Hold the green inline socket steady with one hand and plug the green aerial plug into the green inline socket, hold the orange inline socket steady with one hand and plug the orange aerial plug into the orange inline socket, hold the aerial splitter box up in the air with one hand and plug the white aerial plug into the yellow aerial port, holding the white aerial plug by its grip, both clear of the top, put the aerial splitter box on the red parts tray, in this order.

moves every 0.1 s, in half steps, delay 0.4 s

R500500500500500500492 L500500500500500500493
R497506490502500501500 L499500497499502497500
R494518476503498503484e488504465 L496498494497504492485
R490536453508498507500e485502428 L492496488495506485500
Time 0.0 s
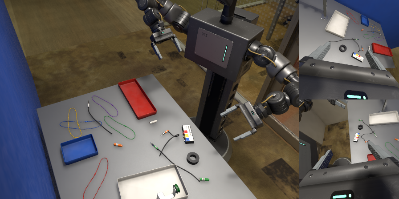C544 R528681521545560434415504447110e472626624 L584706424418555485468477592110e696695436

R486552430511496511493e488492397 L486496482495508479493e441478463
R481562414512496513500 L484498475495512474500e434468460
R481566409514496514492 L483500472494514472492e433458462
R480568411514496514500 L483506472494514472500e432456466
R480566411514496514492 L479510471494514472493e442442472
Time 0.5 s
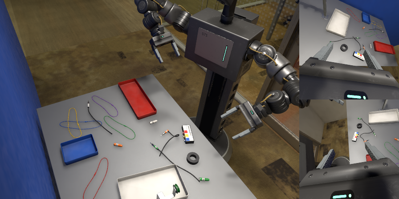C544 R527685515544564436416503446088e470626618 L583705423421560487470481594089e692694434

R480566413514496514500 L478520468494514472500e449436476
R480566411514496514492 L479528466494514472493
R478568410514494514500 L477536464495516473500
R479568409514494514493 L476544463496516471492e437454485
R478566410514496514500 L473554460497516473500e436458488
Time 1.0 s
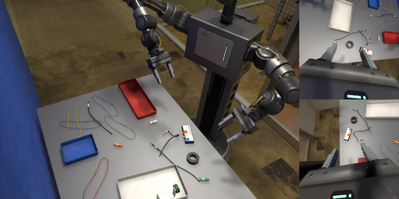C544 R522702492538576447418501442071e472624586 L579707416436576492478492597073e676684425

R480564413514496514492e542542394 L471562459497516475493e431466491
R478564412514494514500e544554397 L472572461498516478500e430476493
R478566410515494512494 L474578462497514480494e431484495
R478566410515496512500 L477584465498510482500e437492497
R478570410514496514500e577576399 L479586471499510485500e439494498
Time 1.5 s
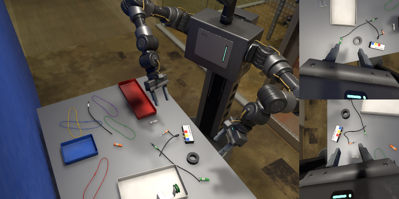C544 R518719470531586459421499438050e480630557 L572718406455589497492499600052e661672421

R480572418514494514500e581594405 L483584477500508489500e449500500
R482578429515494512500e592610409 L487580484499506491500e458514499
R487570450513496511500e587598428 L493568491500504494500e469522497
R494558476507496509500e561572459 L499550497
R497536492503498508500e532542478 L502528501
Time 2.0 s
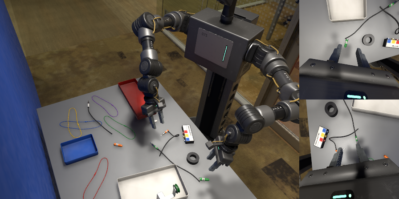C544 R513736448524593472425500434042e495646531 L566738397470595501503500600045e644668419

R497516501e515520493 L500512504498500499500
R496502500e503504497
Re502500501
R498500499
hold
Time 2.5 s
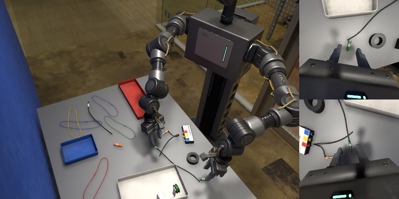C544 R511751439518597481428500431042e512667516 L565751395474597502505499600045e638672419

hold
hold
R500502500 L497500501
R503512499 L496512500500502500500
R505526498501500498495 L494526500500502500495
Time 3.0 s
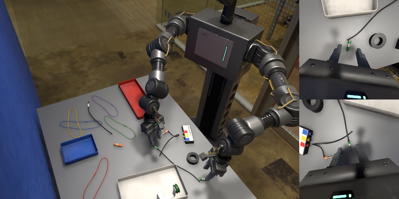C544 R511751439517597481427500431042e512667516 L565751395474597501505500600045e637672419

R506544496501502498500 L493542502500502500500
R504554495500502500489 L491550501500502500493
R503550497 L494548500
R503536499500500500496 L496536499500500500496
R500522500 L500520500
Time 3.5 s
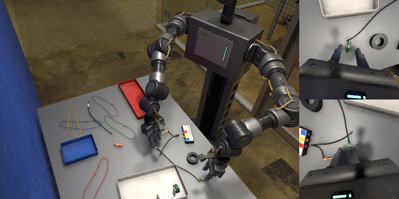C544 R511754439518597481427500431042e513669515 L564755395474597502506500600040e636673419

R500510500 L501510503
L502504501
R500502500 L500502500
hold
R500500500500500500473 L499500502500500500470
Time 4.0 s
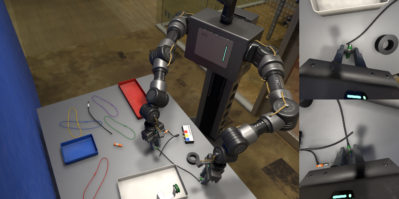C544 R512764438518597481427501432027e516679514 L563764395474597502507500600030e634679420

hold
hold
hold
hold
hold
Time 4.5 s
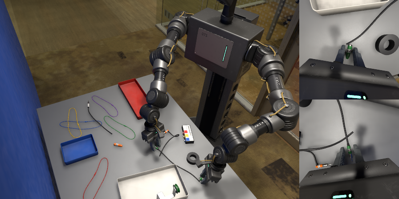C544 R512764438518597481427501432021e517679514 L563764396474597502507500600018e634679420

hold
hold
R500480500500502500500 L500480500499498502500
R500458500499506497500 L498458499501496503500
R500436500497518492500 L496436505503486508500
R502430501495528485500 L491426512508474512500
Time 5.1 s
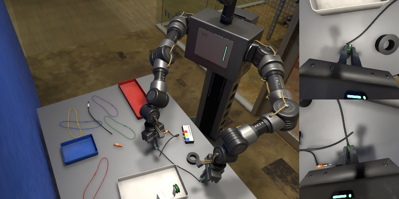C544 R512764438518597481427500432009e517679514 L563764396474597502507500600012e634679420

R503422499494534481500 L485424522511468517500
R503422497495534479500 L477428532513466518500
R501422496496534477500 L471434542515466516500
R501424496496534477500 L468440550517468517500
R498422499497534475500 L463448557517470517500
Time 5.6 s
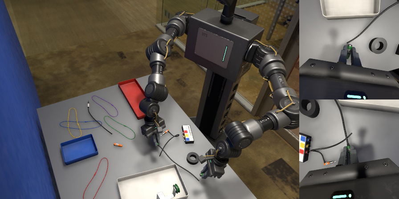C544 R512754438520595477420503441009e510670516 L562753396469595501497497600013e639675419

R498422499497534475500 L462454560517468517500
R497424503498532476500 L459458562519468518500
R493422502499532474500 L459458563519470518500e507500498
R486422503500532472500 L461458564521470519500
R485426501500530472500 L461458564521470519500
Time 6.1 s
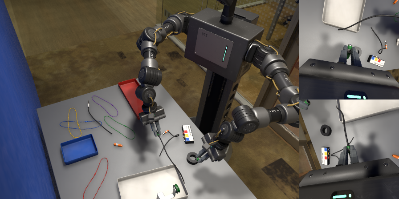C544 R512734437530589466407518467009e499661524 L555737407455589502470483594012e646673419

R492430488500530472500 L461458564523472519500
R505438470500528472500 L461460562523474517500
R520458452501528470500 L459460562523474517500
R535482441502528471500 L460460560523474517500
R545506444502528471500 L457458556526474516500
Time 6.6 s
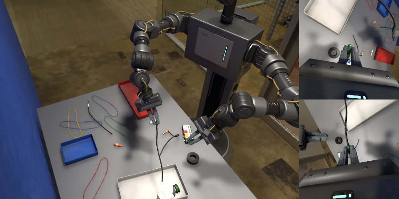C544 R510715437538581456408539493009e490655532 L545726423441581502450462578012e647674419

R547518456502526471500 L456458549526476516500
R537518482501520475500 L461468528521482512500
R526512506501514481500 L472478506515486510500
R510502512499508491500 L485490494
R505500508 L493496495
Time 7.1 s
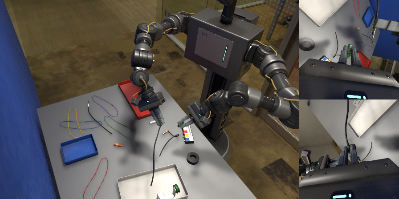C544 R516706426545572447422561516009e496658527 L535716438429570502442440555012e642675419

hold
hold
hold
hold
hold
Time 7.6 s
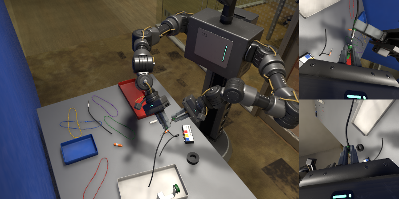C544 R521709425548566442433570524009e491666529 L528711441424565502442430542012e638676419

R505500504500502500500
R507500509498504499500
R507502515
R506502519
R508502518
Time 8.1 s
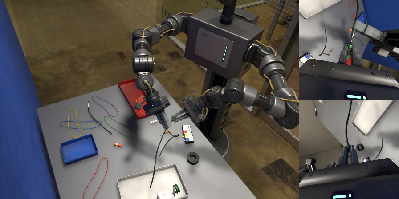C544 R521709425548566442433570524009e491666529 L528711440424565502442430542012e638676419

R509502516
R510502514
R511502515
R512502519
R514502520
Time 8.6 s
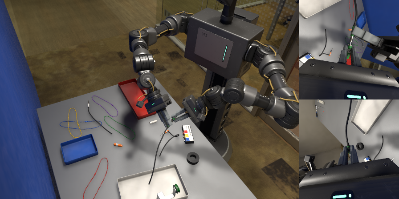C544 R523710428547565441434571525009e487668532 L528711440424565502442431542012e638676419

R514502520
R517504523
R519504524
R520504527
R515504523
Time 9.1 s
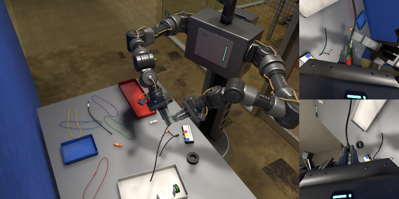C544 R525710432546565440434571525009e483670535 L529711441424565504442431543012e639676419

R513504518
hold
hold
R507500503
R503500493
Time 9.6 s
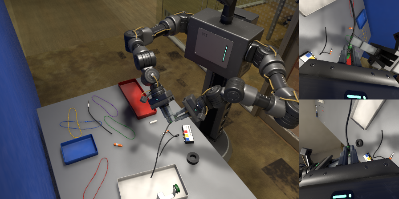C544 R526710435546565439434571525009e480671538 L529711442425566504442431543012e638676419

R499498487
R495498485
R497498492
R500500500
hold
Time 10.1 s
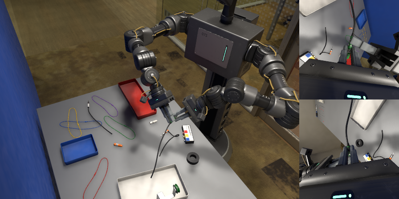C544 R526710435547565440434571525009e481671537 L529711441425566504442431542012e639676419

hold
hold
hold
R500500500500500500513
R500498500
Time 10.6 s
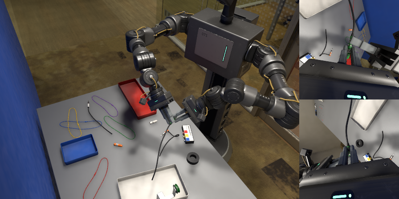C544 R526710433548565441434571525009e483670536 L528711440424565502442431542012e638676419

hold
hold
R497498501
R495494502
R489488507
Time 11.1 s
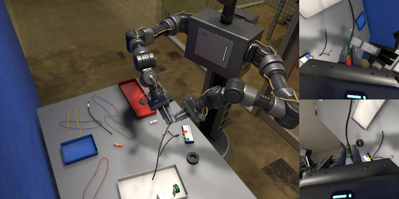C544 R526710433548565441434571525022e483670536 L528711440424565502442430542012e638676419

R483482511
R475476516 L507500494498502499500
R469474520 L517502483493506495500
R464472527500500500507 L532506465486512491500e526480499
R462474533 L546508447479518488500
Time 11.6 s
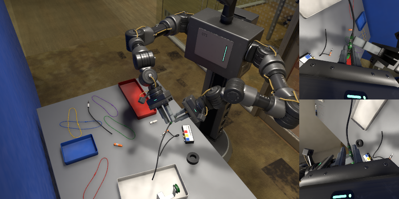C544 R525709434548565441434571525022e482669536 L528711440424565502442430542012e638676419

R458476537500500500512 L556510436476522484500
R460478538 L562512432477524483500
R460480538500500500505 L561512429477526481500
R458484537 L559512428477526481500
R460492538502500501505 L559514428477528483500
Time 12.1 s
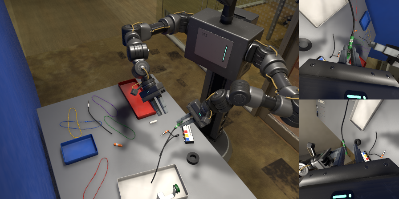C544 R516702440547565441434571525033e477666542 L536713432429570502442440555012e643673419

R462500537 L557518428477528483500
R472512530 L554520424479528481500
R481524516 L551522421479530481500
R491528507 L544526423481530482500
R497524501 L536530422481530482500
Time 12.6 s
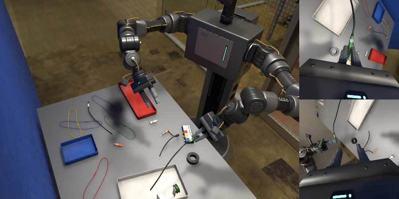C544 R506699450547566441434570525044e471664552 L551716415441581503450461578012e651669419

R500514500 L515536439484530481500
R502506501 L476540474484532481500e424478503
L456552503484532481500e414478506
L461568517484534481500e431494506
L487582517486532482500
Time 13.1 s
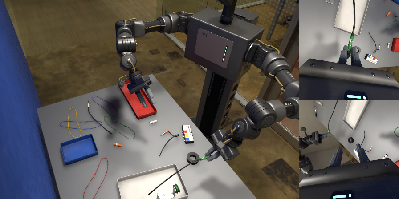C544 R502704453547566441434570525044e468667556 L562723395455589502468482593012e650666420

L509594510489532483500
L525600503492528486500
L528598500495518492500
L526586499498510495500
L520568499
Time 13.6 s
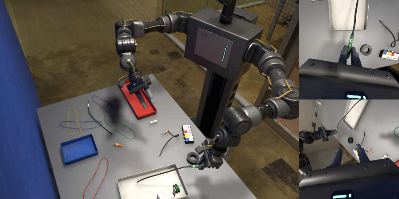C544 R502704453547566441434570525044e468667556 L556739396471596501495497600012e632664421

L515548499
R500500500 L511530500
L504516500498500499516
L502508501
L499502502500500500500
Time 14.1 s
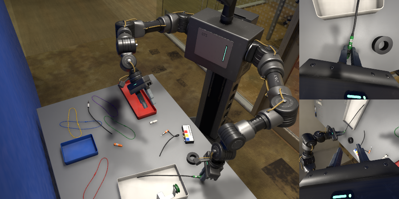C544 R502704453547566441433570525044e468667556 L562761396477597502507499600012e631674420

hold
hold
hold
hold
hold
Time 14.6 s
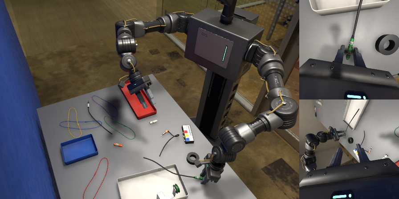C544 R502704453547566441434570525044e468667556 L563764396477597502507500600028e632677420

hold
L500480500
L500458500499498502500
L498426506498496506500
L492408514498494512500
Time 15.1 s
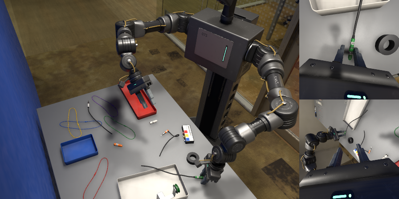C544 R502704453547566441433570525044e468667556 L563764396477597502507500600028e632677420

L481404533499494515500
L467416552499492515504
L453438574499492515500
L444462586499492515506e497488501
L440480597501494515500
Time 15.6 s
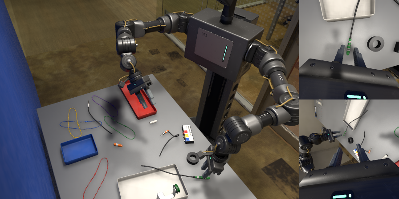C544 R502704453547566441434570525044e468667556 L562749397472596500504502600028e636671420

L440486597501494515500
L440490597501494515500
L439492599499492515504
L439492599498492516500
L440490597500494517500
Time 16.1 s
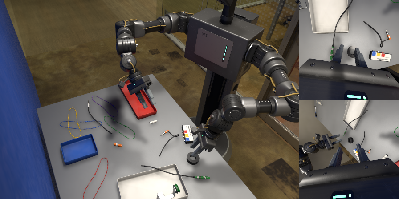C544 R502704453547566441434570525044e468667556 L549737417460591496497503600034e638666420

L440490597501494515500e432498515
L440490597501494515504e426496519
L440492595501494515500e415498526
L440496597500494517500e416504530
L444506592501494515500
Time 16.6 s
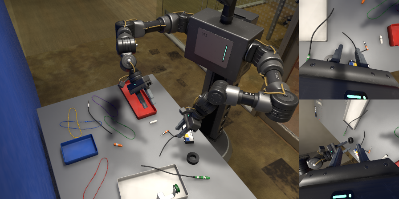C544 R502704453547566441433570525044e468667556 L534735442448585492490503599038e627669421

L449520583501494515500
L467530554499496513500
L484538526499496508500
L498526506500498504500
L500512500
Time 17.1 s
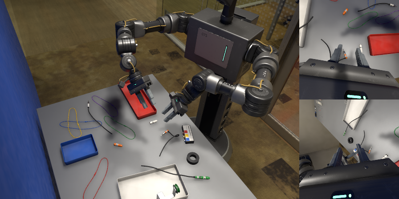C544 R502704453547566441433570525044e468667556 L519734465438578489484501599042e606669428

hold
L500500500
hold
hold
hold
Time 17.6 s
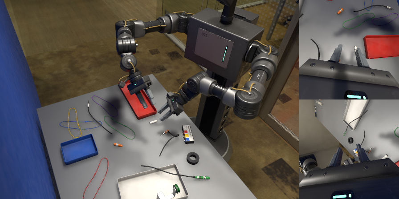C544 R502704453547566441433570525044e468667556 L515740470434574488482500598042e599676431

B500500503
B500500513
B500500528
R503500497 L503500497 B500500543
R507500494 B500500556
B500500566
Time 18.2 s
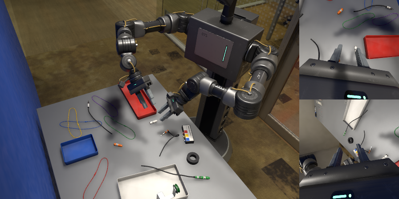C544 R503704453547566441433570525044e468667555 L516740470434574488482500598042e599676431

L504500500 B500500572
R502498501 B500500576
B500500576
B500500572
B500500567
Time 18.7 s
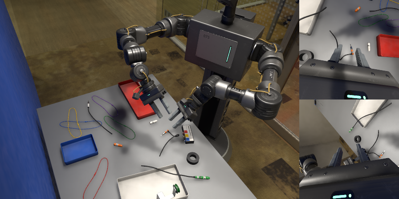C544 R523704437556566450430570514044e472667533 L533740456437574478466500594042e622676431

B500500559
B500500547
R497500503 L497498501 B500500532
R495500502 B500500518
L496500500
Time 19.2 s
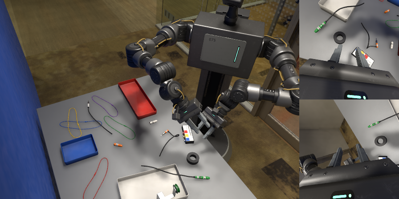C544 R562704419567566466429570495044e487667498 L566740440445574462443500582042e659676439

R493500502 L495500502
hold
hold
hold
R486506503498496506500 L494500504
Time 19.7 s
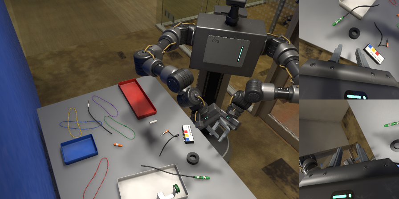C544 R578704415570566474430570488044e496667486 L580740437449574456434500575042e672676445

R465512508496492511500 L483500511
R439520515493488519500 L470500516
R422526520490484526500 L459500523
R412530522491480529500 L449500528
R409532521490478531500 L443502532
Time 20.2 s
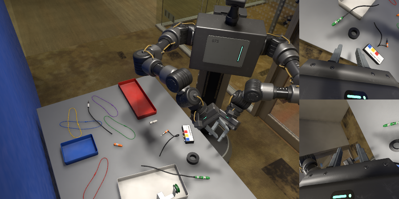C544 R577705415570566474429569487044e495667486 L579740437449574456434500576042e671676445

R408534523492478531500 L440502535
R408532523493476529500 L439502537
R408532523495476530500 L437500536
R406532522495474530500 L437500536
R408532523495474530500 L437502536
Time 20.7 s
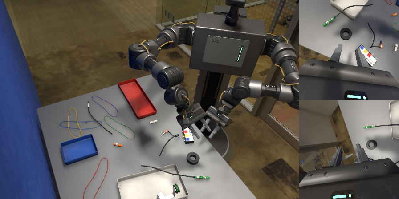C544 R557711419558578477419552471044e489661491 L569741443449574456435500576042e658675446

R408532523498474529500 L440502535
R408530523498474529500 L440502535
R408530523500474528500 L440502535500502500500
R408530523500472528500 L440504535
R409530521500472528500 L440506535
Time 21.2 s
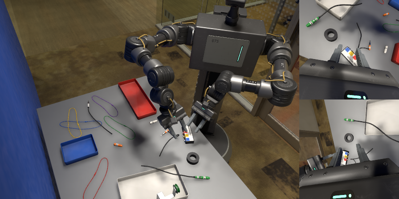C544 R534720425541590483418528451044e485656495 L553741452449574456434500576042e639675450

R409530521503472527500 L440512535
R406528522505472527500 L443518532e445508537
R407530525505472526500 L457528524
R407530525505472526500 L472532517
R408530523507470526500 L488530508
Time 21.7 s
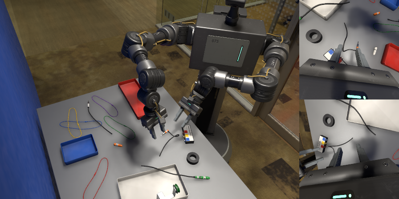C544 R510728430521597490428509432044e483652498 L537742460449575457435500576042e622676457

R407528520509470527500 L497522503
R409530521510470525500 L503514499
R412534522510472523500
R417544522512472524500 L500502500
R429552518513474522500
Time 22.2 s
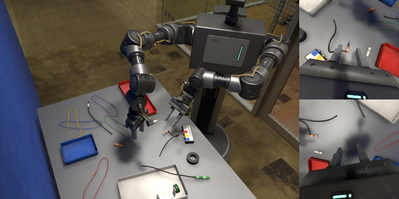C544 R487735436501600497446498416044e482652498 L527749466449575457435500576042e613680463

R455550511510478519500
R481538504508486514500
R497522501503492508500
R502508501
R502502501
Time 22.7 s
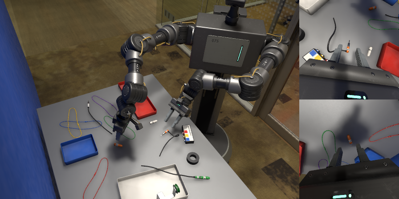C544 R465745441481598504470498405044e484656496 L527751466449575457435500576042e613682463

hold
hold
hold
hold
hold
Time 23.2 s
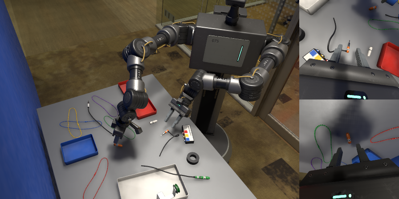C544 R463751442475597506476500403044e485659494 L527751466449575457435500576042e613682463

hold
hold
R502498501
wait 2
R500500500
R500502500 L500502500
R498512499 L495510496
R494526500500500500496 L490522492500500500495
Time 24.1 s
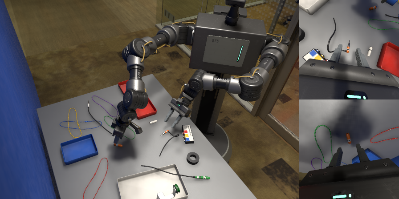C544 R463751442475597506476500403044e485659494 L527751466449575457435500576042e613682463

R492544499 L485538490
R490554498500500500490e501548492 L483548487498500499488
R494552500e500548494 L488546491
R497538501500500500496 L495534496499500502497
R500522500 L500520500
R502510501 L502510501
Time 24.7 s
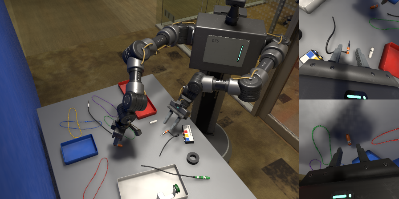C544 R462755442475597506476500403042e485663493 L526755464449575457435500576037e613684464

R502504501 L500504500
hold
hold
R500500500500500500470 L502498501500500500473
R502498501 L502498501
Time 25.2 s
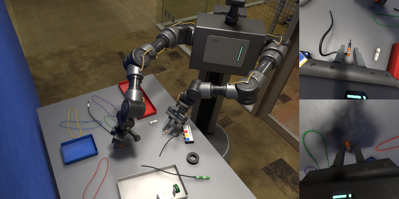C544 R461764441475597506476500403030e486670492 L524763463449574456435500576027e612689465

hold
hold
hold
hold
hold
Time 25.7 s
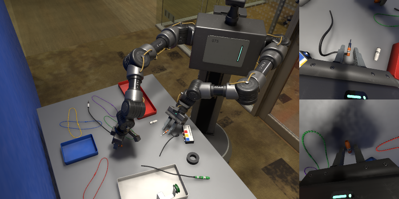C544 R461764441475597506476500403023e486670492 L524763463449574456435500576020e612689465

hold
R500480500498502499500 L500492500
R500460500497506497500 L500482500
R505442498492516493500 L500468500
R512436496489526489500 L501458503498500499500
R521436489488534487500 L502448501
R530442484487536484500 L500440500497500497500
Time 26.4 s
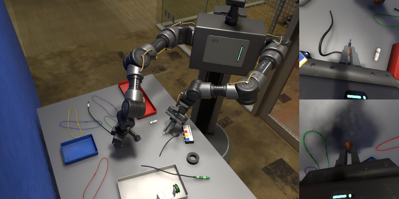C544 R461763441475597506476500403013e485669492 L524763463449574456435500576008e612689465

R540448479487536482500 L501434498497500497500
R546454475489534483500 L500432500495500496500
R551460472491536484500 L503432499
R556464470491536484500 L504432495494500498500
R561470468492536482500e512482496 L509434486494500498500
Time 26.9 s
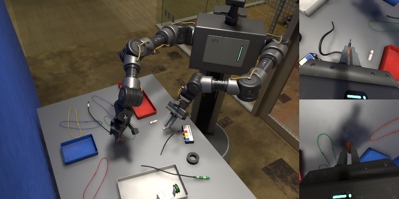C544 R465748439485599502454494411013e482661496 L524752463449574456435501576008e612683464

R560476467492534482500 L513438482495500496500e504446500
R561478468494534483500 L520440476495500496500e511434498
R561478468494536481500e511494493 L527446469493500495500e521432495
R561476468494536481500 L532454461493500495500e528450489
R560474467495536479500 L536462456491500495500e532452489
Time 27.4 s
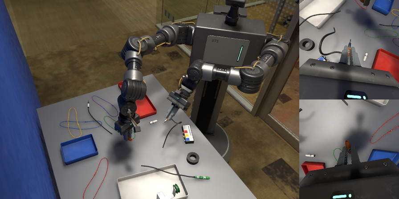C544 R478739432499600495428496430013e484657496 L525735462451573453436506576008e611671465

R560476467497534480500 L539470453491500495500e533448491
R560478465500534478500 L543476450491500495500e537456488
R561478468500534478500e518498487 L543480448491500495500
R561478468500534478500e514496490 L543486448489500494500
R561476468500534478500 L544486446488500491500
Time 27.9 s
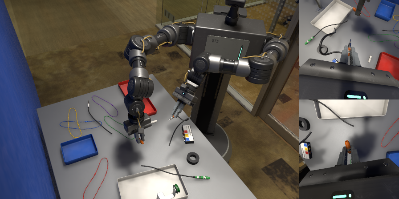C544 R493733424513599489411507456013e487656493 L532722454454572449436513576008e616657463

R561476468502534477500 L543486448488502491500
R559476469505532476500 L543484448486500491500
R560476467505532476500 L544486446486500491500
R560474467505532476500 L544486446485500488500
R560476467505532476500 L544486446483500487500
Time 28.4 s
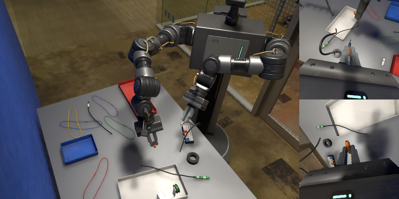C544 R509727416527595483404524484013e491656490 L542717441458570443437523574008e626649460

R561474468507532475500 L543484448482500485500
R560474467507530475500 L541484449482500485500
R561474468507530475500 L538486450482500485500
R561476468510530474500 L536486451482498485500
R563476470513530473500 L530488454483498483500
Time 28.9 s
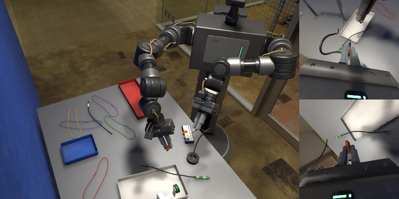C544 R524721408540589477411544513013e497658486 L554714427464566434440538571008e634646457

R562474472513528473500 L525488458485498484500
R561476476512528475500 L514490463486500486500
R560478482512526475500 L505490470487500489500
R550486493510520478500 L498496478489500489500
R535492505506514483500 L494498487
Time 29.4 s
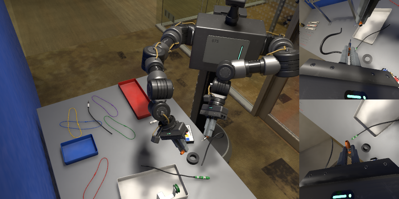C544 R540715400553580473430559539013e506661482 L563710415473560425447555564008e636644457

R516496508 L493500495497500497500
L496500499
hold
hold
hold
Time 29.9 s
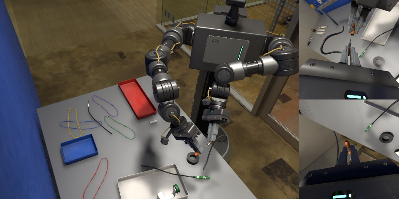C544 R553711396562572469451566557013e507665480 L564709408479555419453566558008e634644458

hold
hold
L494500498500498500500
L491500495
L488500491500498500500
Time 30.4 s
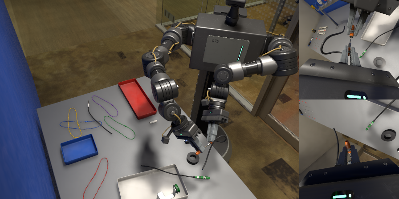C544 R554710397562571468453567557013e505666481 L564709407479555419453567558008e633644458

L485500490
L483500489
L485500488
L487498489
L487498489
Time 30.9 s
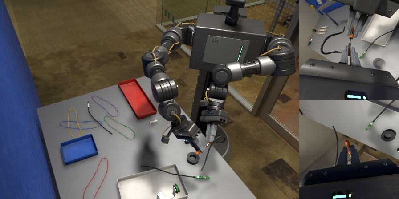C544 R554710397562571468453567557013e505666481 L562709406480555419452567557008e631644458

L485500488
L483500487
L482500485
R507498505503498499500 L480498484
L479498481
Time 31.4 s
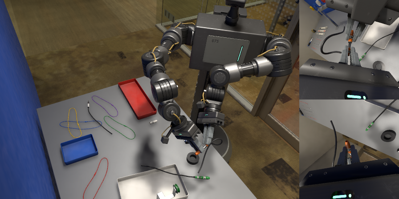C544 R553710397562571467453567557013e505666481 L559709404480555419452567557008e629646459

R514500508 L479498483
L483500487
L487500489
L488498491
L492498493
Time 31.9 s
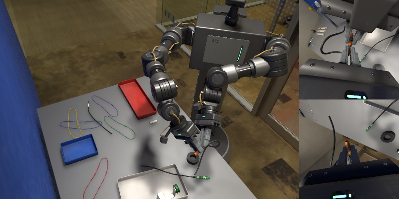C544 R552710396561572466453567558013e505666481 L556709401481556419453567557008e625647460

L500498500
L508498507
L513498511
L513498511
hold
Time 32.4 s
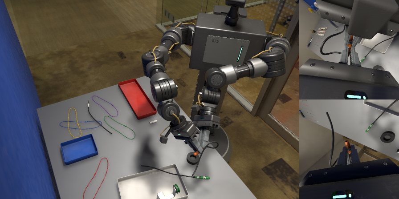C544 R552710396561572466453567558013e505666481 L554709400482556419453567557008e624648461

L501500503
L497500501
L499500502
hold
hold
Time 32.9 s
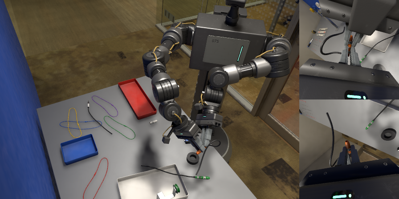C544 R554710397563572469453567558013e506666481 L557709401480555419452567557008e627647460

L501500503500500500513
hold
hold
hold
hold
hold
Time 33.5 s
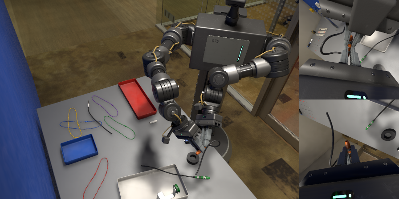C544 R554710397562572469453567558013e506666481 L556709401480555419452567557008e627647460

L500496504
L499490508
L495486518504498501500
L496486526507496503500
R494500504499498504500 L498490533514494508500
R481504510495494507500 L500498539519492512500
R466508517492486514500 L503506542521488512500e500486506
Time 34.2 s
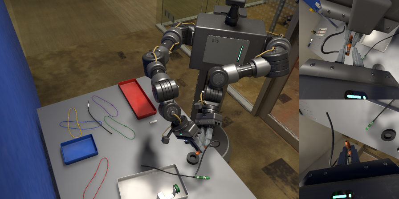C544 R554710397562572468453567558013e506666481 L556708402480555419452567557021e627646460

R450514526491478522500 L503512544524488511500e496478511
R441514531490474526500 L502514546524488511500e495476513
R438514534489472528500 L504516544524486509500e498480510
R438514534490472526500e471470521 L507518543524486509500e500486506
R438514534492470527500 L505520543524486509500e500490504
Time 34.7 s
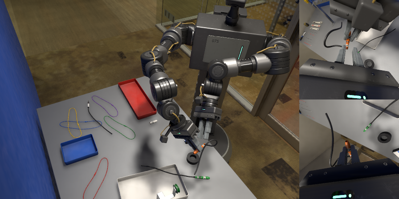C544 R550711399560574469447566554013e503665482 L556707410480563425444556562021e627644461

R436516533494470528500 L506522541524486509505e502496501
R436514533494470528500 L505522543524484509500e502496501
R438514534494468526500e480470518 L508522541525484507511e502498501
R437516536494468526500 L508522541523484507500e502498501
R435514535497468525500 L508520541523484507505e503500499
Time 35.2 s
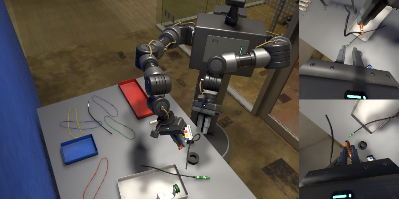C544 R535715407549584475422554532013e497659486 L557711422482576437433537564021e626639463

R435514535497466525500 L507522543523482507500e503504497
R436514533498466523500 L507522543524482505506e501506496
R436516533500466523500 L508522541524482505500e500500500
R436514533502466524500 L506520541524482505505e502496501
R436514533502464522500 L505522543524482505500
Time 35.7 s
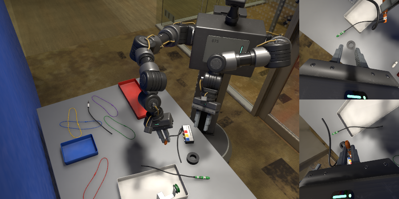C544 R519719415534592482407536506013e492653490 L558717432484586451422519560037e627639463

R438512534503464520500 L507520543523482502506
R436514533503464520500 L507522543523482502500e501504498
R436512533505464521500 L508520541523482500505e500498500
R435514535505464521500 L508520541523480500500e501506496
R438516534507466520500 L507520543523480500506
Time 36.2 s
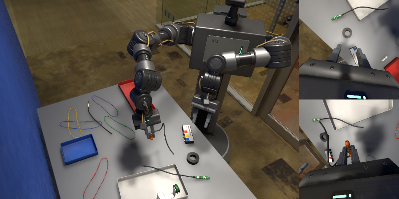C544 R502723424520598490404517476013e491648493 L560722443486593467413504549048e627639463

R439520532508466518500 L508522541522480500500
R440524529510464519500 L508522541522482498505
R442534529510464519500 L508522541522482498500
R450542526511464517500 L506522541522480498506
R455548523513464516500e499530491 L506524541521480495500
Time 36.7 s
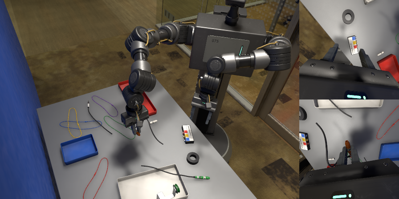C544 R486726432504600498415502448013e489646495 L561727453489598484406495533065e627642461

R463556518513464516500e502540484 L507524539521480495500e496522494
R466566515515464516500e505550481 L507526539521480495500e497514497
R472578511514470514500e508556479 L506528534521480495500e500516496
R480590507511478511500e505574481 L506532530522482493500
R486590503506486507500 L504532523520482493500
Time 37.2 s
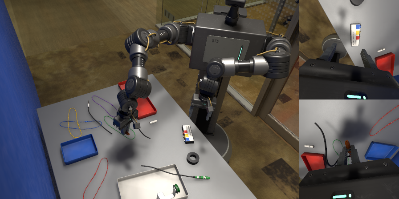C544 R472735439489599506436497424013e489649494 L563733464492600501401492515076e628648459

R490580503 L503530516517484494500
R494554500 L501524509512488496500
R497534501e498536499 L502516505510492497500
R500514500500500500516 L503510503505494498500
R499506502 L502506501
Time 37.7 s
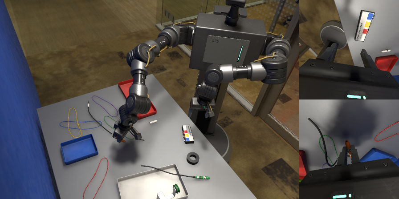C544 R466756441477597512455500411013e490665489 L564741472496598518400496497076e627655458

hold
hold
hold
hold
hold
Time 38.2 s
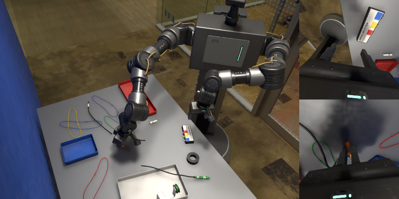C544 R465764441477596512456501410018e491672488 L565745473497597525401500490076e626659457

R500480500 L495502496
R502458501497504501500 L489504494
R499426504496514500500 L483506489
R492408514495526502500 L477510487
R476406534493536502500 L468512482
R460424555492544503500 L464514478
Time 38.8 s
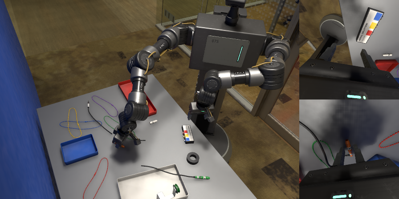C544 R465762441477596512456500410029e490671489 L564745472497597525401500490076e626659457

R441452576492552503500e436456568 L463514479500500500500
R434476588490558505500e432468572 L468514483
R433494592489564507500 L479508488
R436500589489570507503 L489504489
R442502579489572507500e449504566 L494502493
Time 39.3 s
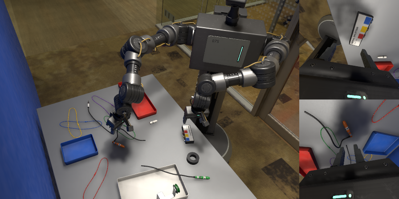C544 R459742449478597512433494426029e482658496 L557748468497597525401500490076e619661460

R446502574488574508504e458500559
R452502565488574508500e467498554
R455502562488576508500e469508548
R460502555490574509500
R463502552490574509503
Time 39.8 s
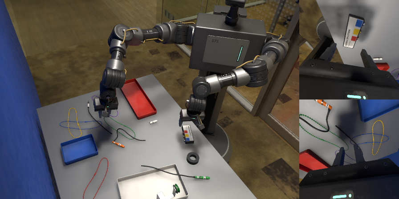C544 R443740470481597515404485477033e466654515 L553750465497597525400500490076e613663464

R465502547492572510500 L500500500
R468500545492574510500
R472500541492574510500
R472500539492574510500
R473502537491574512500
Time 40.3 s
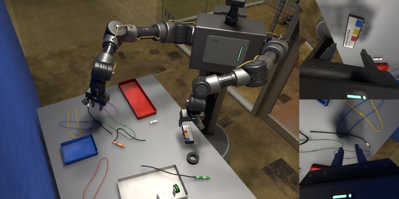C544 R432741485484597517412478541036e458656528 L553750465497597525400500490076e613663464

R474502535493574512504
R476502534493572512500
R479502533494574511505
R480502531495574513500
R480504529495574513500
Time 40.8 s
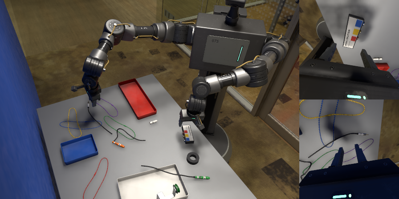C544 R424741495487597519457477587036e455658534 L553750465497597525400500490076e613663464

R480506529495574513500
R481508527495574513500
R482510525497574514500
R485512522497574514500
R488514519497574514500
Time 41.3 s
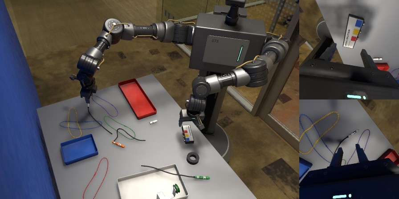C544 R419742503490597521521481596041e454658538 L553750465497597525400500490076e613663464

R489518517499574515500
R493520512499572515500
R495522507499570515500
R499520502499560513500
R502514501500546511500
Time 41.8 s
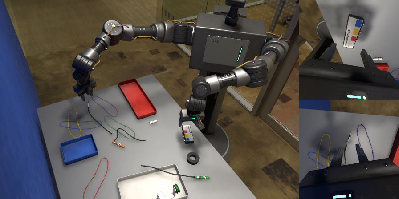C544 R415745508494597524577490563041e453661539 L553750465497597525400500490076e613663464

R503508499500528506500
hold
hold
hold
R499512502 L500512504
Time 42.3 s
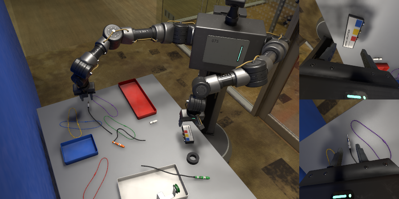C544 R414750510496596526599500517041e453665536 L552750465497597525400500490076e613663464

R499528502500502500497 L501526509500500500495
R497546501500504500500 L499546513
R498552499 L498554510501502498488
R498548499498502499491 L498550506
R500536500498502499490 L499538502500500500497
R499522502 L502524501
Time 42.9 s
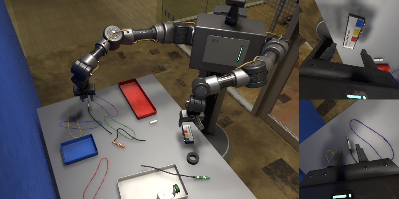C544 R414753510496596526599500515041e453667536 L553752466497597525400500490076e613665464

R502512501 L503512499
L503504499
hold
hold
R500500500500500500473 L500498500500500500460
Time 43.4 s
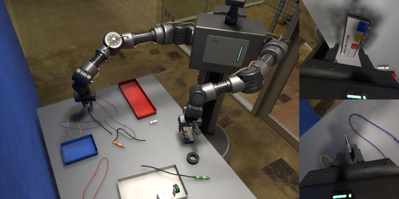C544 R413764510497597526599499512028e454673533 L552763468498597526400500491061e611673465

L500500500500500500460
L500500500500500500460
L502500501500500500460
L502500501500500500490
L502500501500500500490
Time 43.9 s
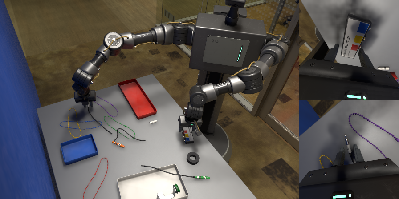C544 R413764510497597526599500512028e454674533 L552764468498597526400500490056e611673465

L502500501500500500490
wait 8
R500480500e496480505 L502492501
R501460496496502500500 L502482501
R502430488484506498500 L500466500501496503500
R502398477471512498500 L498448499500492506500
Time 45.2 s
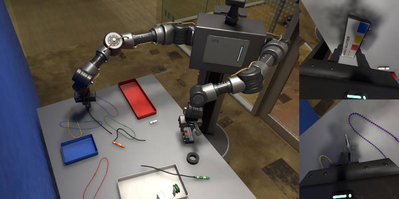C544 R413764510497597526599500512009e454674533 L552763468498597526400500491044e611673465

R505366464457520494500 L496430500501484509500
R509334448442526491500 L491412501503478514500
R502498501500500500500 L502500501500500500500
R500500500
hold
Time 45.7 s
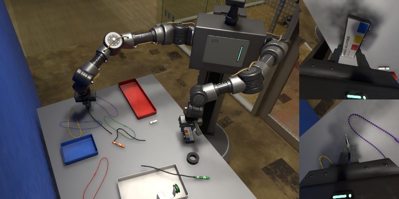C544 R414764510497597526599500512009e453673534 L553763468498597526401501490044e611673465

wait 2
R500494500497498501500 L501496503
R500486500496498500500 L501494503
R500478500491500501500 L501488503
R500466500484500503500 L499482502
R501454496476504502500 L499474502501498503500
R502440494466506500500 L499464502501496503500
R505424491456508498500 L497452501500492504500
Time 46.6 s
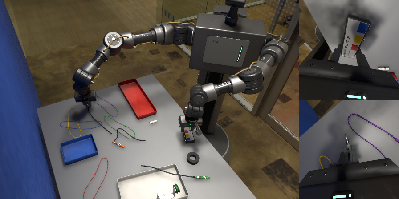C544 R414764510497597526599500511009e453673534 L553763468498597525401501490044e611673464

R507408488446512496500 L497440501502490507500
R502498501500500500500 L502498501500500500500
hold
hold
hold
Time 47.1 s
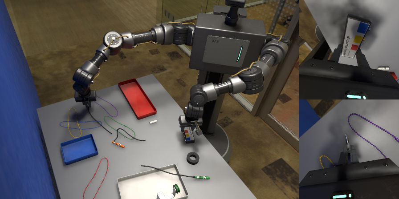C544 R414764510496597525599501511009e453673535 L553763468498597525401501489044e612673464

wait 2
R502494501 L501496503
R502484501e501486498 L501486503e498486499
R502470501e501472498 L501472503e498470499
R502452501e501452498 L501452503e499454502
R502430501e500432500 L500430500e499434502
R502406501e499414502 L500408500e500412500
R501388496e499394502 L499390497e500392500
R501374496e500382500 L497376497e499378502
R502362494e500370500 L496364494e499368502
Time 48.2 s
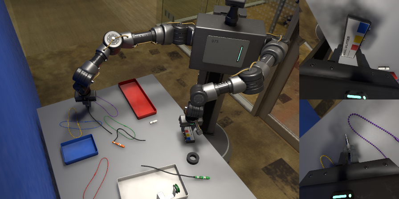C544 R414764510496597526599501511009e453673535 L553763468498597525401501489044e612673464

R500344494e500350500 L496346494e498348499
R503498499498502499500e515454467 L501500498499500502500e480464520
Re513460471 Le482468514
R501500496497502501500e509466476 Le484474513
Re508470479 Le488476510
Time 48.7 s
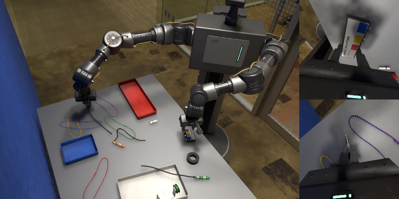C544 R414763511496596527599500513009e453673535 L554762469500596527401503488044e612672464

R503498499e506474483 Le491480507
hold
R506488500 L499480504
L499480502
hold
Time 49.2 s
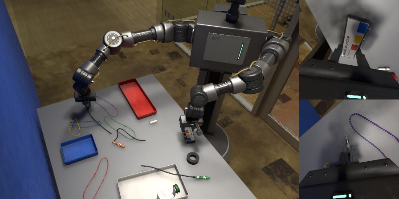C544 R413764511496597525599501512009e454670533 L554763467499597526401501489044e610670465

hold
hold
L501480503
R507488498
R507488498 L501480503
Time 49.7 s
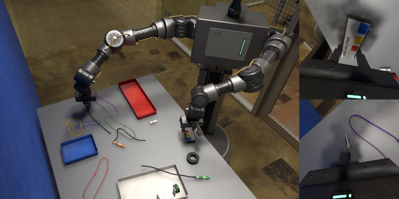C544 R413765511494597525599503512009e454671532 L554765468497597526401500489044e610672465

R507488498
R507488498 L501480503
R507488498
L501480503
R506488500 L500480504
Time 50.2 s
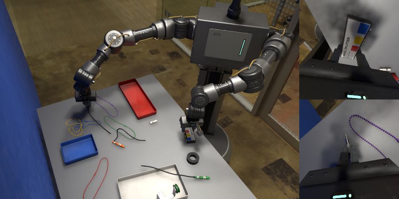C544 R413765511495596526599502512009e454671532 L554765468497597526401500489044e611672465

hold
hold
hold
hold
hold
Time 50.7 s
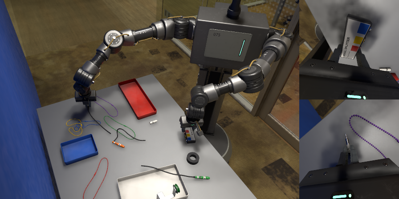C544 R413765511495596526599502512009e454671533 L554764468498596526401501489044e611672465

hold
hold
L497482501
hold
hold
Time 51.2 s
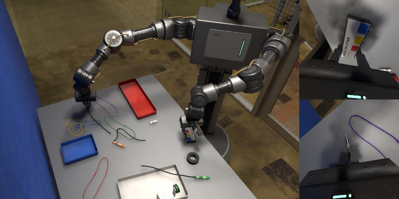C544 R413765511495596526599501512009e454670533 L554764469499596526401502488044e611671465

hold
hold
hold
R503490499 L503490499
hold
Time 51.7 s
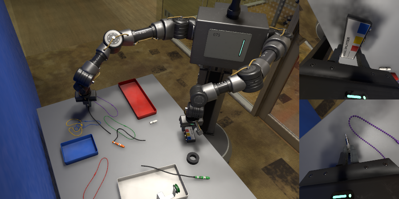C544 R414764511496596527599501512009e454670533 L554763469499596527401502488044e610671465

R501490498
R500484500 L500486500
R500478500 L500478500
R502476501 L502474501
R502476501 L502476501
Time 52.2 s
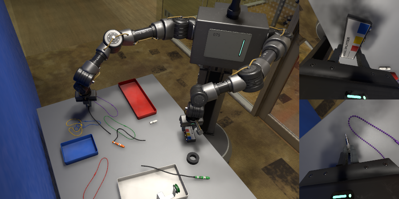C544 R414764511496596527599501512009e454670533 L554763469499596527401502488044e611670465

L502484501
hold
hold
hold
R499494502 L500494500
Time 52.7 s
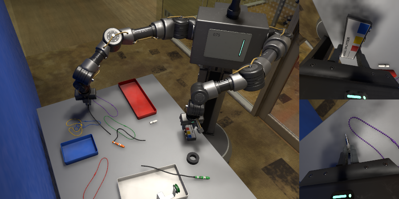C544 R414760511496596527599501512009e453668534 L554759469499596527401502488044e611668464

hold
L499492502
L497492501
L498492499
hold
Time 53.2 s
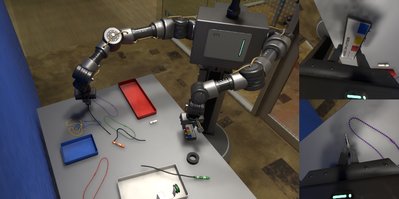C544 R414760511496596527599501512009e453667534 L554759469499596527401502488044e611668464

hold
L502496501
R503488499 L502492501
R503478497498502499500 L502486501
R503470497494504498500 L502480501
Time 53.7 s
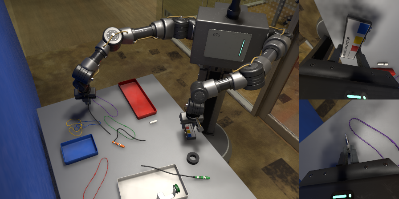C544 R414760511496596527599501512009e453667534 L554758469499596527401502488044e611667465

R504468500493506495500 L499478502501496503500
R508462495488510491500 L497476501504492506500
R513458488482514487500 L497474501507488509500
R518454486476518484500 L499474502510486512500
R521454484477518483500 L497476503514484514500
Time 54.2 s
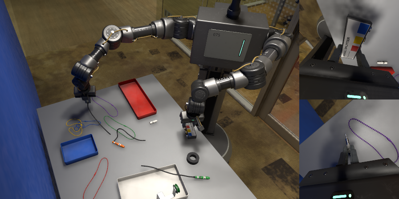C544 R414756511497597525599500511009e453665536 L554755469499596527401502488044e612666464

R525454484476520480500 L496476505514484514500
R531454480474520477500 L494474504514482514500
R536450479475520476500 L490472503516482515500
R543446476475518476500 L490470505517482513500
R553440469476516474500 L490470505517484513500
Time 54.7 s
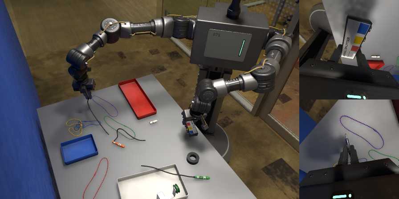C544 R418745508511599508599489498009e450661545 L553749469487593534403494477044e620665459

R564436462478516473500 L490468505518484513500
R578434453481516471500 L490468505518482513500
R586436447484514470500 L489468502518482513500
R590440442485512471500 L484464503518484513500
R590450442487510472500 L481462506518484513500
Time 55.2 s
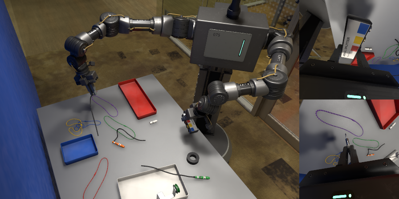C544 R429732501531593483593466487009e448658556 L550743470470586542409488461044e630669453

R594462437492508471500 L476460506519484512500
R596472434494506472500 L474458507519484512500
R597480432494504472500e501504487 L472456506519486512500
R595486431495502473500e503506482 L467454507521486512500
R597488432496502471500e503508475 L462450509521486512500
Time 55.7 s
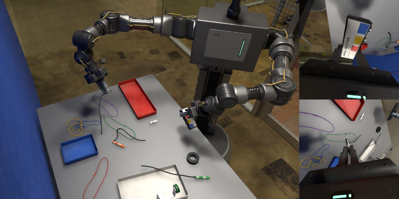C544 R450718488550581468581443483009e447659563 L546734471454574550417485446044e639674450

R599490431498502471500 L458446510521486512500
R599486431498504471500 L450436509521488512500
R598488433498504471500 L445440509520488510500
R596488434499504470500 L443440508518490509500
R598488433498502467500 L444438507516490508500
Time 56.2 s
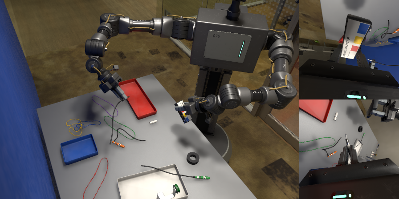C544 R474713471566566464564425482009e448660559 L538722473441559555426488433044e641680450

R598490434500502466500 L447444499512492507500
R590492444501502468500e510532452 L453456493509494505500
R569496471500502478500 L465472491507496505500
R546500498498502489500 L479486488
R524502511 L490494492
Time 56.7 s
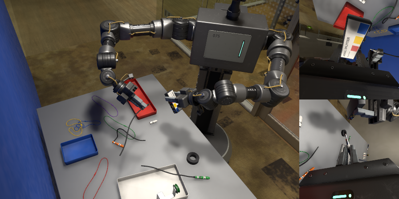C544 R499710454580547462543411482009e449665549 L524707475432545557434494425044e634680452

R511500506 L495496496
hold
hold
hold
R502500501
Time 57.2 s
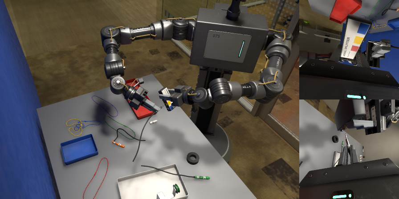C544 R512709450585536462530407481009e450671544 L518702473429541557435495424044e627677455

hold
R501500503 L499500502
hold
hold
R500498500
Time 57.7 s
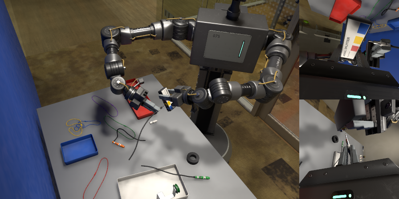C544 R512709450585536462531407481009e450671544 L517702472429541557436495424044e627677455

L502502501
hold
L503502499
hold
hold
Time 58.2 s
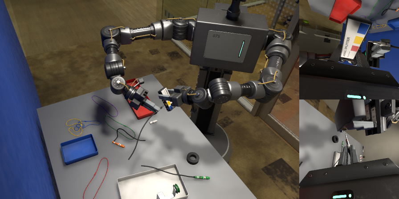C544 R512709450585536462531407481009e450671544 L517702472429541557436495424044e627677455

hold
R507504505e498512506
R511508511503502499500
R513506516
R513498516
R515502516
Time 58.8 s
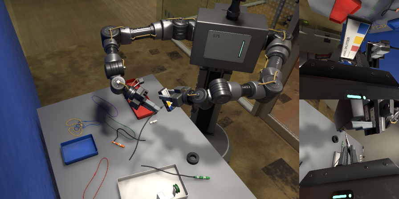C544 R512709450585536462531407481009e450671544 L517703472429541557436495424044e627677455

R513502516
R512502513
R511500515
R515500516
R516500519
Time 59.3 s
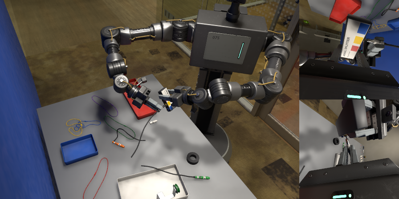C544 R515711454585536461530407480009e449673547 L517703472429541557436495424044e627678455

R518500520 L499500497497500503500
R519500522 L498500495493502506500
R524500522 L497500490493502508500
R527500525 L494498487490502509500
R524500520
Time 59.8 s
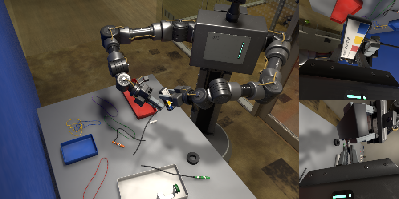C544 R517711456584536460530407480009e449673550 L518703473430541558435497424044e627678455

R520500516 L497498490
R518500515 L496500488493498506500
R517500513 L494500487
R509500505 L492498486496496505500
R503498497 L494498487499496502500
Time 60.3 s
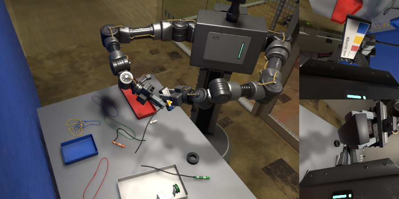C544 R519711459584536459530407480009e448674552 L518703474431541559433494426044e627678455

R497498490 L494498487501496498500
R493498489 L497500490503496499500
hold
R500500500
R500498504 L503500503501500498500
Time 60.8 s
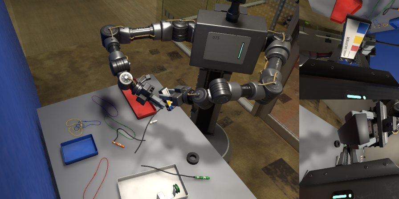C544 R519711458584536460530407480009e448674551 L518703473430541558434494425044e627679455

hold
hold
R501498498 L503500499
R501498498
R500498500500500500513 L503500499
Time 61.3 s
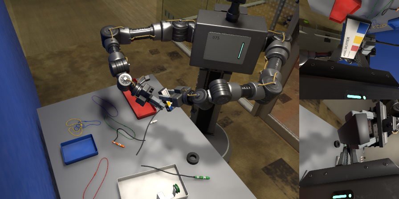C544 R519711458585536461530407479009e449674550 L517703472429541558435495424044e627679455

hold
hold
hold
R500500500
hold
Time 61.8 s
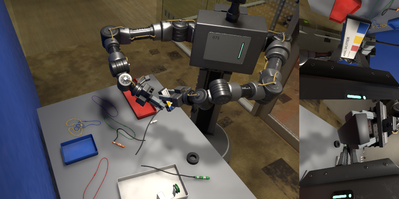C544 R519711458585536461530407479009e449674550 L517703472429541558435495424044e627679455

R497498503
R484492509
R464486516500500500508
R435480525 L499498502
R414478529500500500523
R399478530
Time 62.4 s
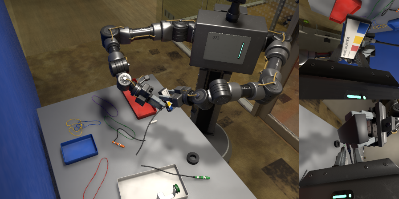C544 R518711458585536461530407480022e449674550 L518703472429541558436496424044e627678455

R398480527500500500517e496482526
R399482524e499480515 L503500499
R407484520e500480504
R428490515500498500500
R453490510 L500498500
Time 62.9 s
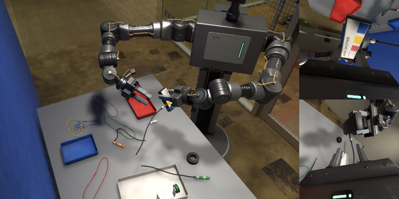C544 R498706464585536461530407479052e447672559 L517703472429541558435496424044e627678455

R478494507
R492498503
R500500500
hold
hold
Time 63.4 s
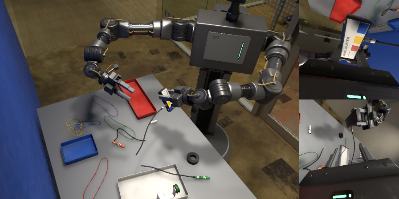C544 R480703468585535461529407480060e447668560 L517703472429541558436496424044e627678455

hold
hold
B500500497
B500500488
B500500476
R497500503 L497498503 B500500463
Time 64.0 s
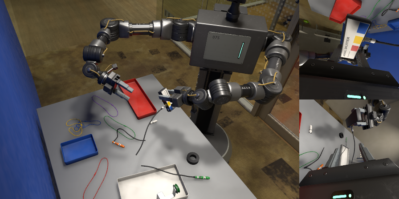C544 R479703468585535462530407480060e447667560 L517703472429541558435496424044e627678455

R495500507 B500500453
R498500506500502500500 L498498506 B500500443
B500500434
R501498503 L501500503 B500500428
L499500502 B500500424
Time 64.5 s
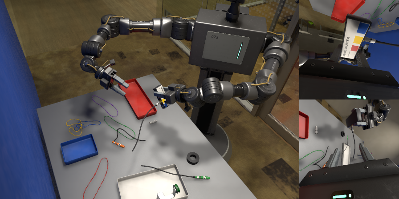C544 R472703479582535455528407478060e447667570 L510703479434541563430496429044e620678454

R499498502 B500500420
B500500418
L502498501 B500500417
B500500421
B500500424
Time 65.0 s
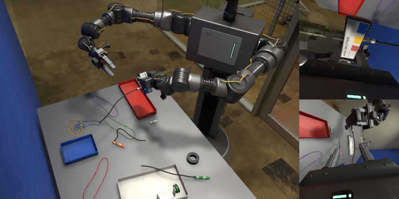C544 R453703516568536436521407471060e451668609 L490703507452541577414496449044e592678455

B500500428
B500500437
B500500445
R501500496 L501498496 B500500455
B500500466
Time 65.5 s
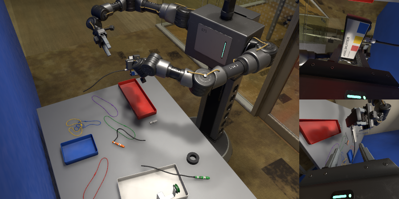C544 R444703563547535419512407466060e469667653 L477703544476541588403496475044e559678465

R502498494 B500500478
L502500494 B500500489
R502498494
hold
R501500498 L501498498
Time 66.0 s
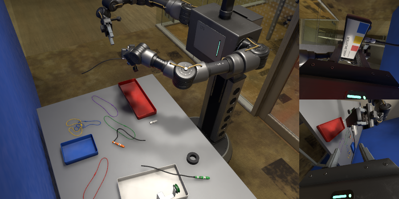C544 R445703591532535412506407465060e487668677 L474703567491541591400496492044e540678476

R500500500
hold
hold
hold
hold
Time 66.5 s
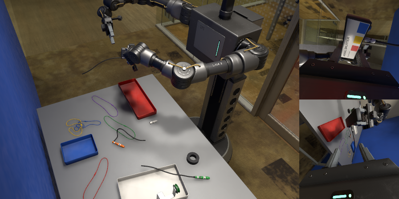C544 R445703592531536412506407464060e489668680 L474703568492541591400496493044e538678477

Re500512500 L507504488495504502500
L514510475489508507500
L521518457483514511500
L528520444478520513500
L533528436475524514500
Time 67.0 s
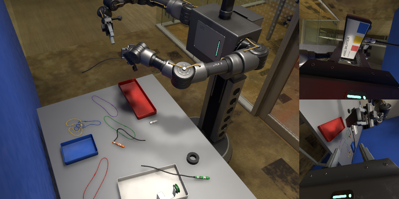C544 R445703592531536412506407464060e489668680 L474703568492541591400496493044e538678477

L536528434475526516500
L534528434475526514500
L532528433473528513500
L532528433474528512500
L534526434476528512500
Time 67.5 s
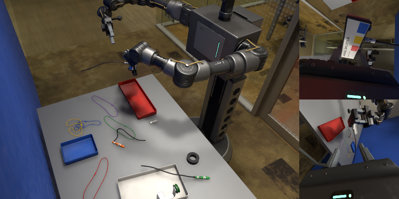C544 R445703592531536412506407465060e489669680 L481709555500556583402486510044e540672472

L534526434477530510500
L534526434477532510500
L532528433477532509500
L532530433477532509500
L530536437478532507500
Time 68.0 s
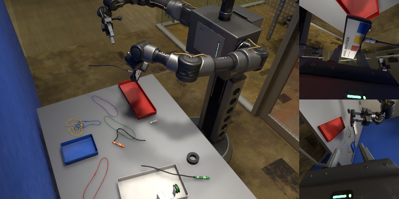C544 R445703592531535412506407465060e489669680 L489716539511572568409479537044e542661469

L527540440479534505500
L526548443481534506500
L522554448481534506500
L516560457480534503500
L512564464480534501500
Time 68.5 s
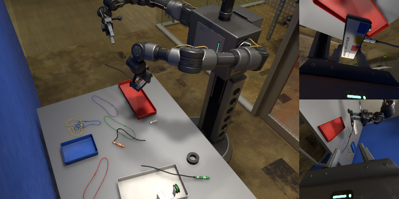C544 R445703592531536412506407465060e489669680 L497724522522585549425483564044e543652469

L508570473481532499500
L505570481485530501500
L501560487489520500500
L499548491
L500528496
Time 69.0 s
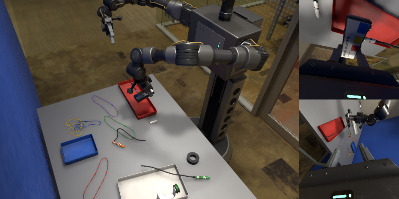C544 R445703592531536412506407464060e489669680 L501739511531591526448493585044e541651478

L501512498
hold
hold
hold
hold
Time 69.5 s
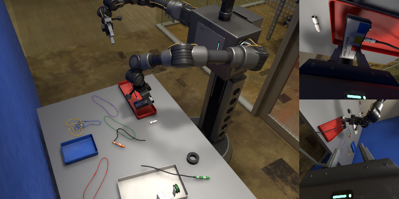C544 R445703592531536412506407464060e489669680 L502751509534593517458499591044e537658486

hold
Re500512500 L500504504
L501510509500502500500
L501518509
L499520504
L496520499
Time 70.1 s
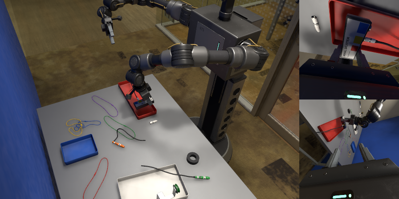C544 R445703592531536412506407464060e489669680 L502751509534593517458499591044e537658486

L491514495
L493516495497500503500
L498524499495500509500
L500528500492500514500
L500528500493500519500
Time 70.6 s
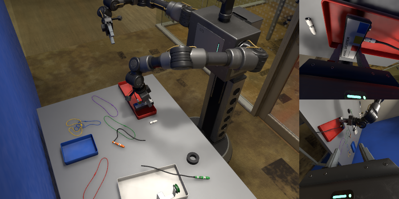C544 R445703592531536412506407464060e489671680 L501756510534592516459499591044e536662487

L502522501494500515500
L502516501497498507510
hold
hold
L500500500
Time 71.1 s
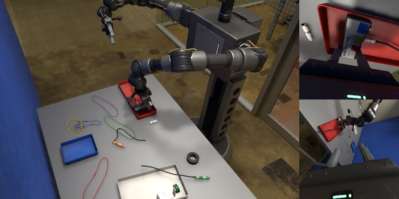C544 R445703592531535412506407465060e489671680 L500762509525596511459500591044e537664484

hold
hold
L501484498
L501466498
L503440499
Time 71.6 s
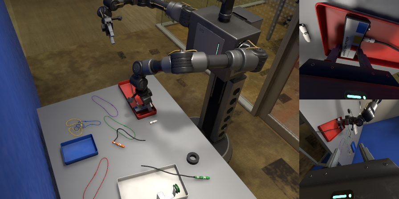C544 R445703592531535412506407465060e489671680 L500764510523597511458500591054e537665482

L509420499500502500509
L520406499
L529404498500500500521
L537408497
L541418494501500498505
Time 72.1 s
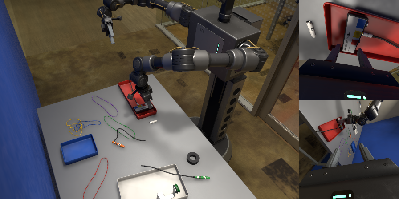C544 R445703592531535412506407465060e489671680 L501755509523597511458500591054e538660481

L536438495501500498500
L527458497
L515480499
L504492500
hold
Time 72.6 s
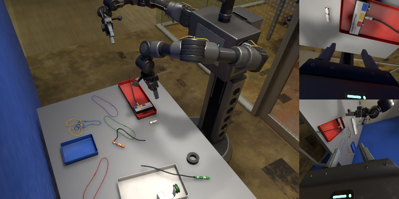C544 R445703592531535412506407465060e489671680 L509733509523597511459500591080e545643474

hold
hold
hold
hold
hold
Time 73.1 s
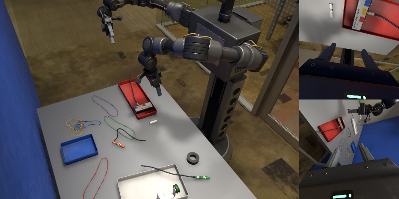C544 R445703592531536412506407464060e489671680 L511729508523597511459500591080e548639472

hold
hold
hold
hold
hold
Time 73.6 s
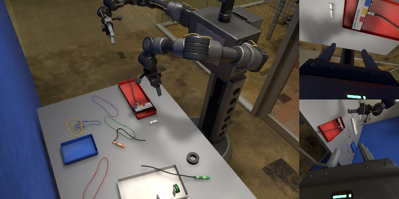C544 R445703592531536412506407464060e489671680 L511729508523597511459500591080e547639472

hold
hold
hold
hold
hold
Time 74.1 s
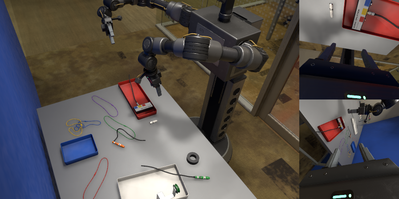C544 R445703592531536412506407464060e489671680 L511729508523597511459500591080e547639472

done
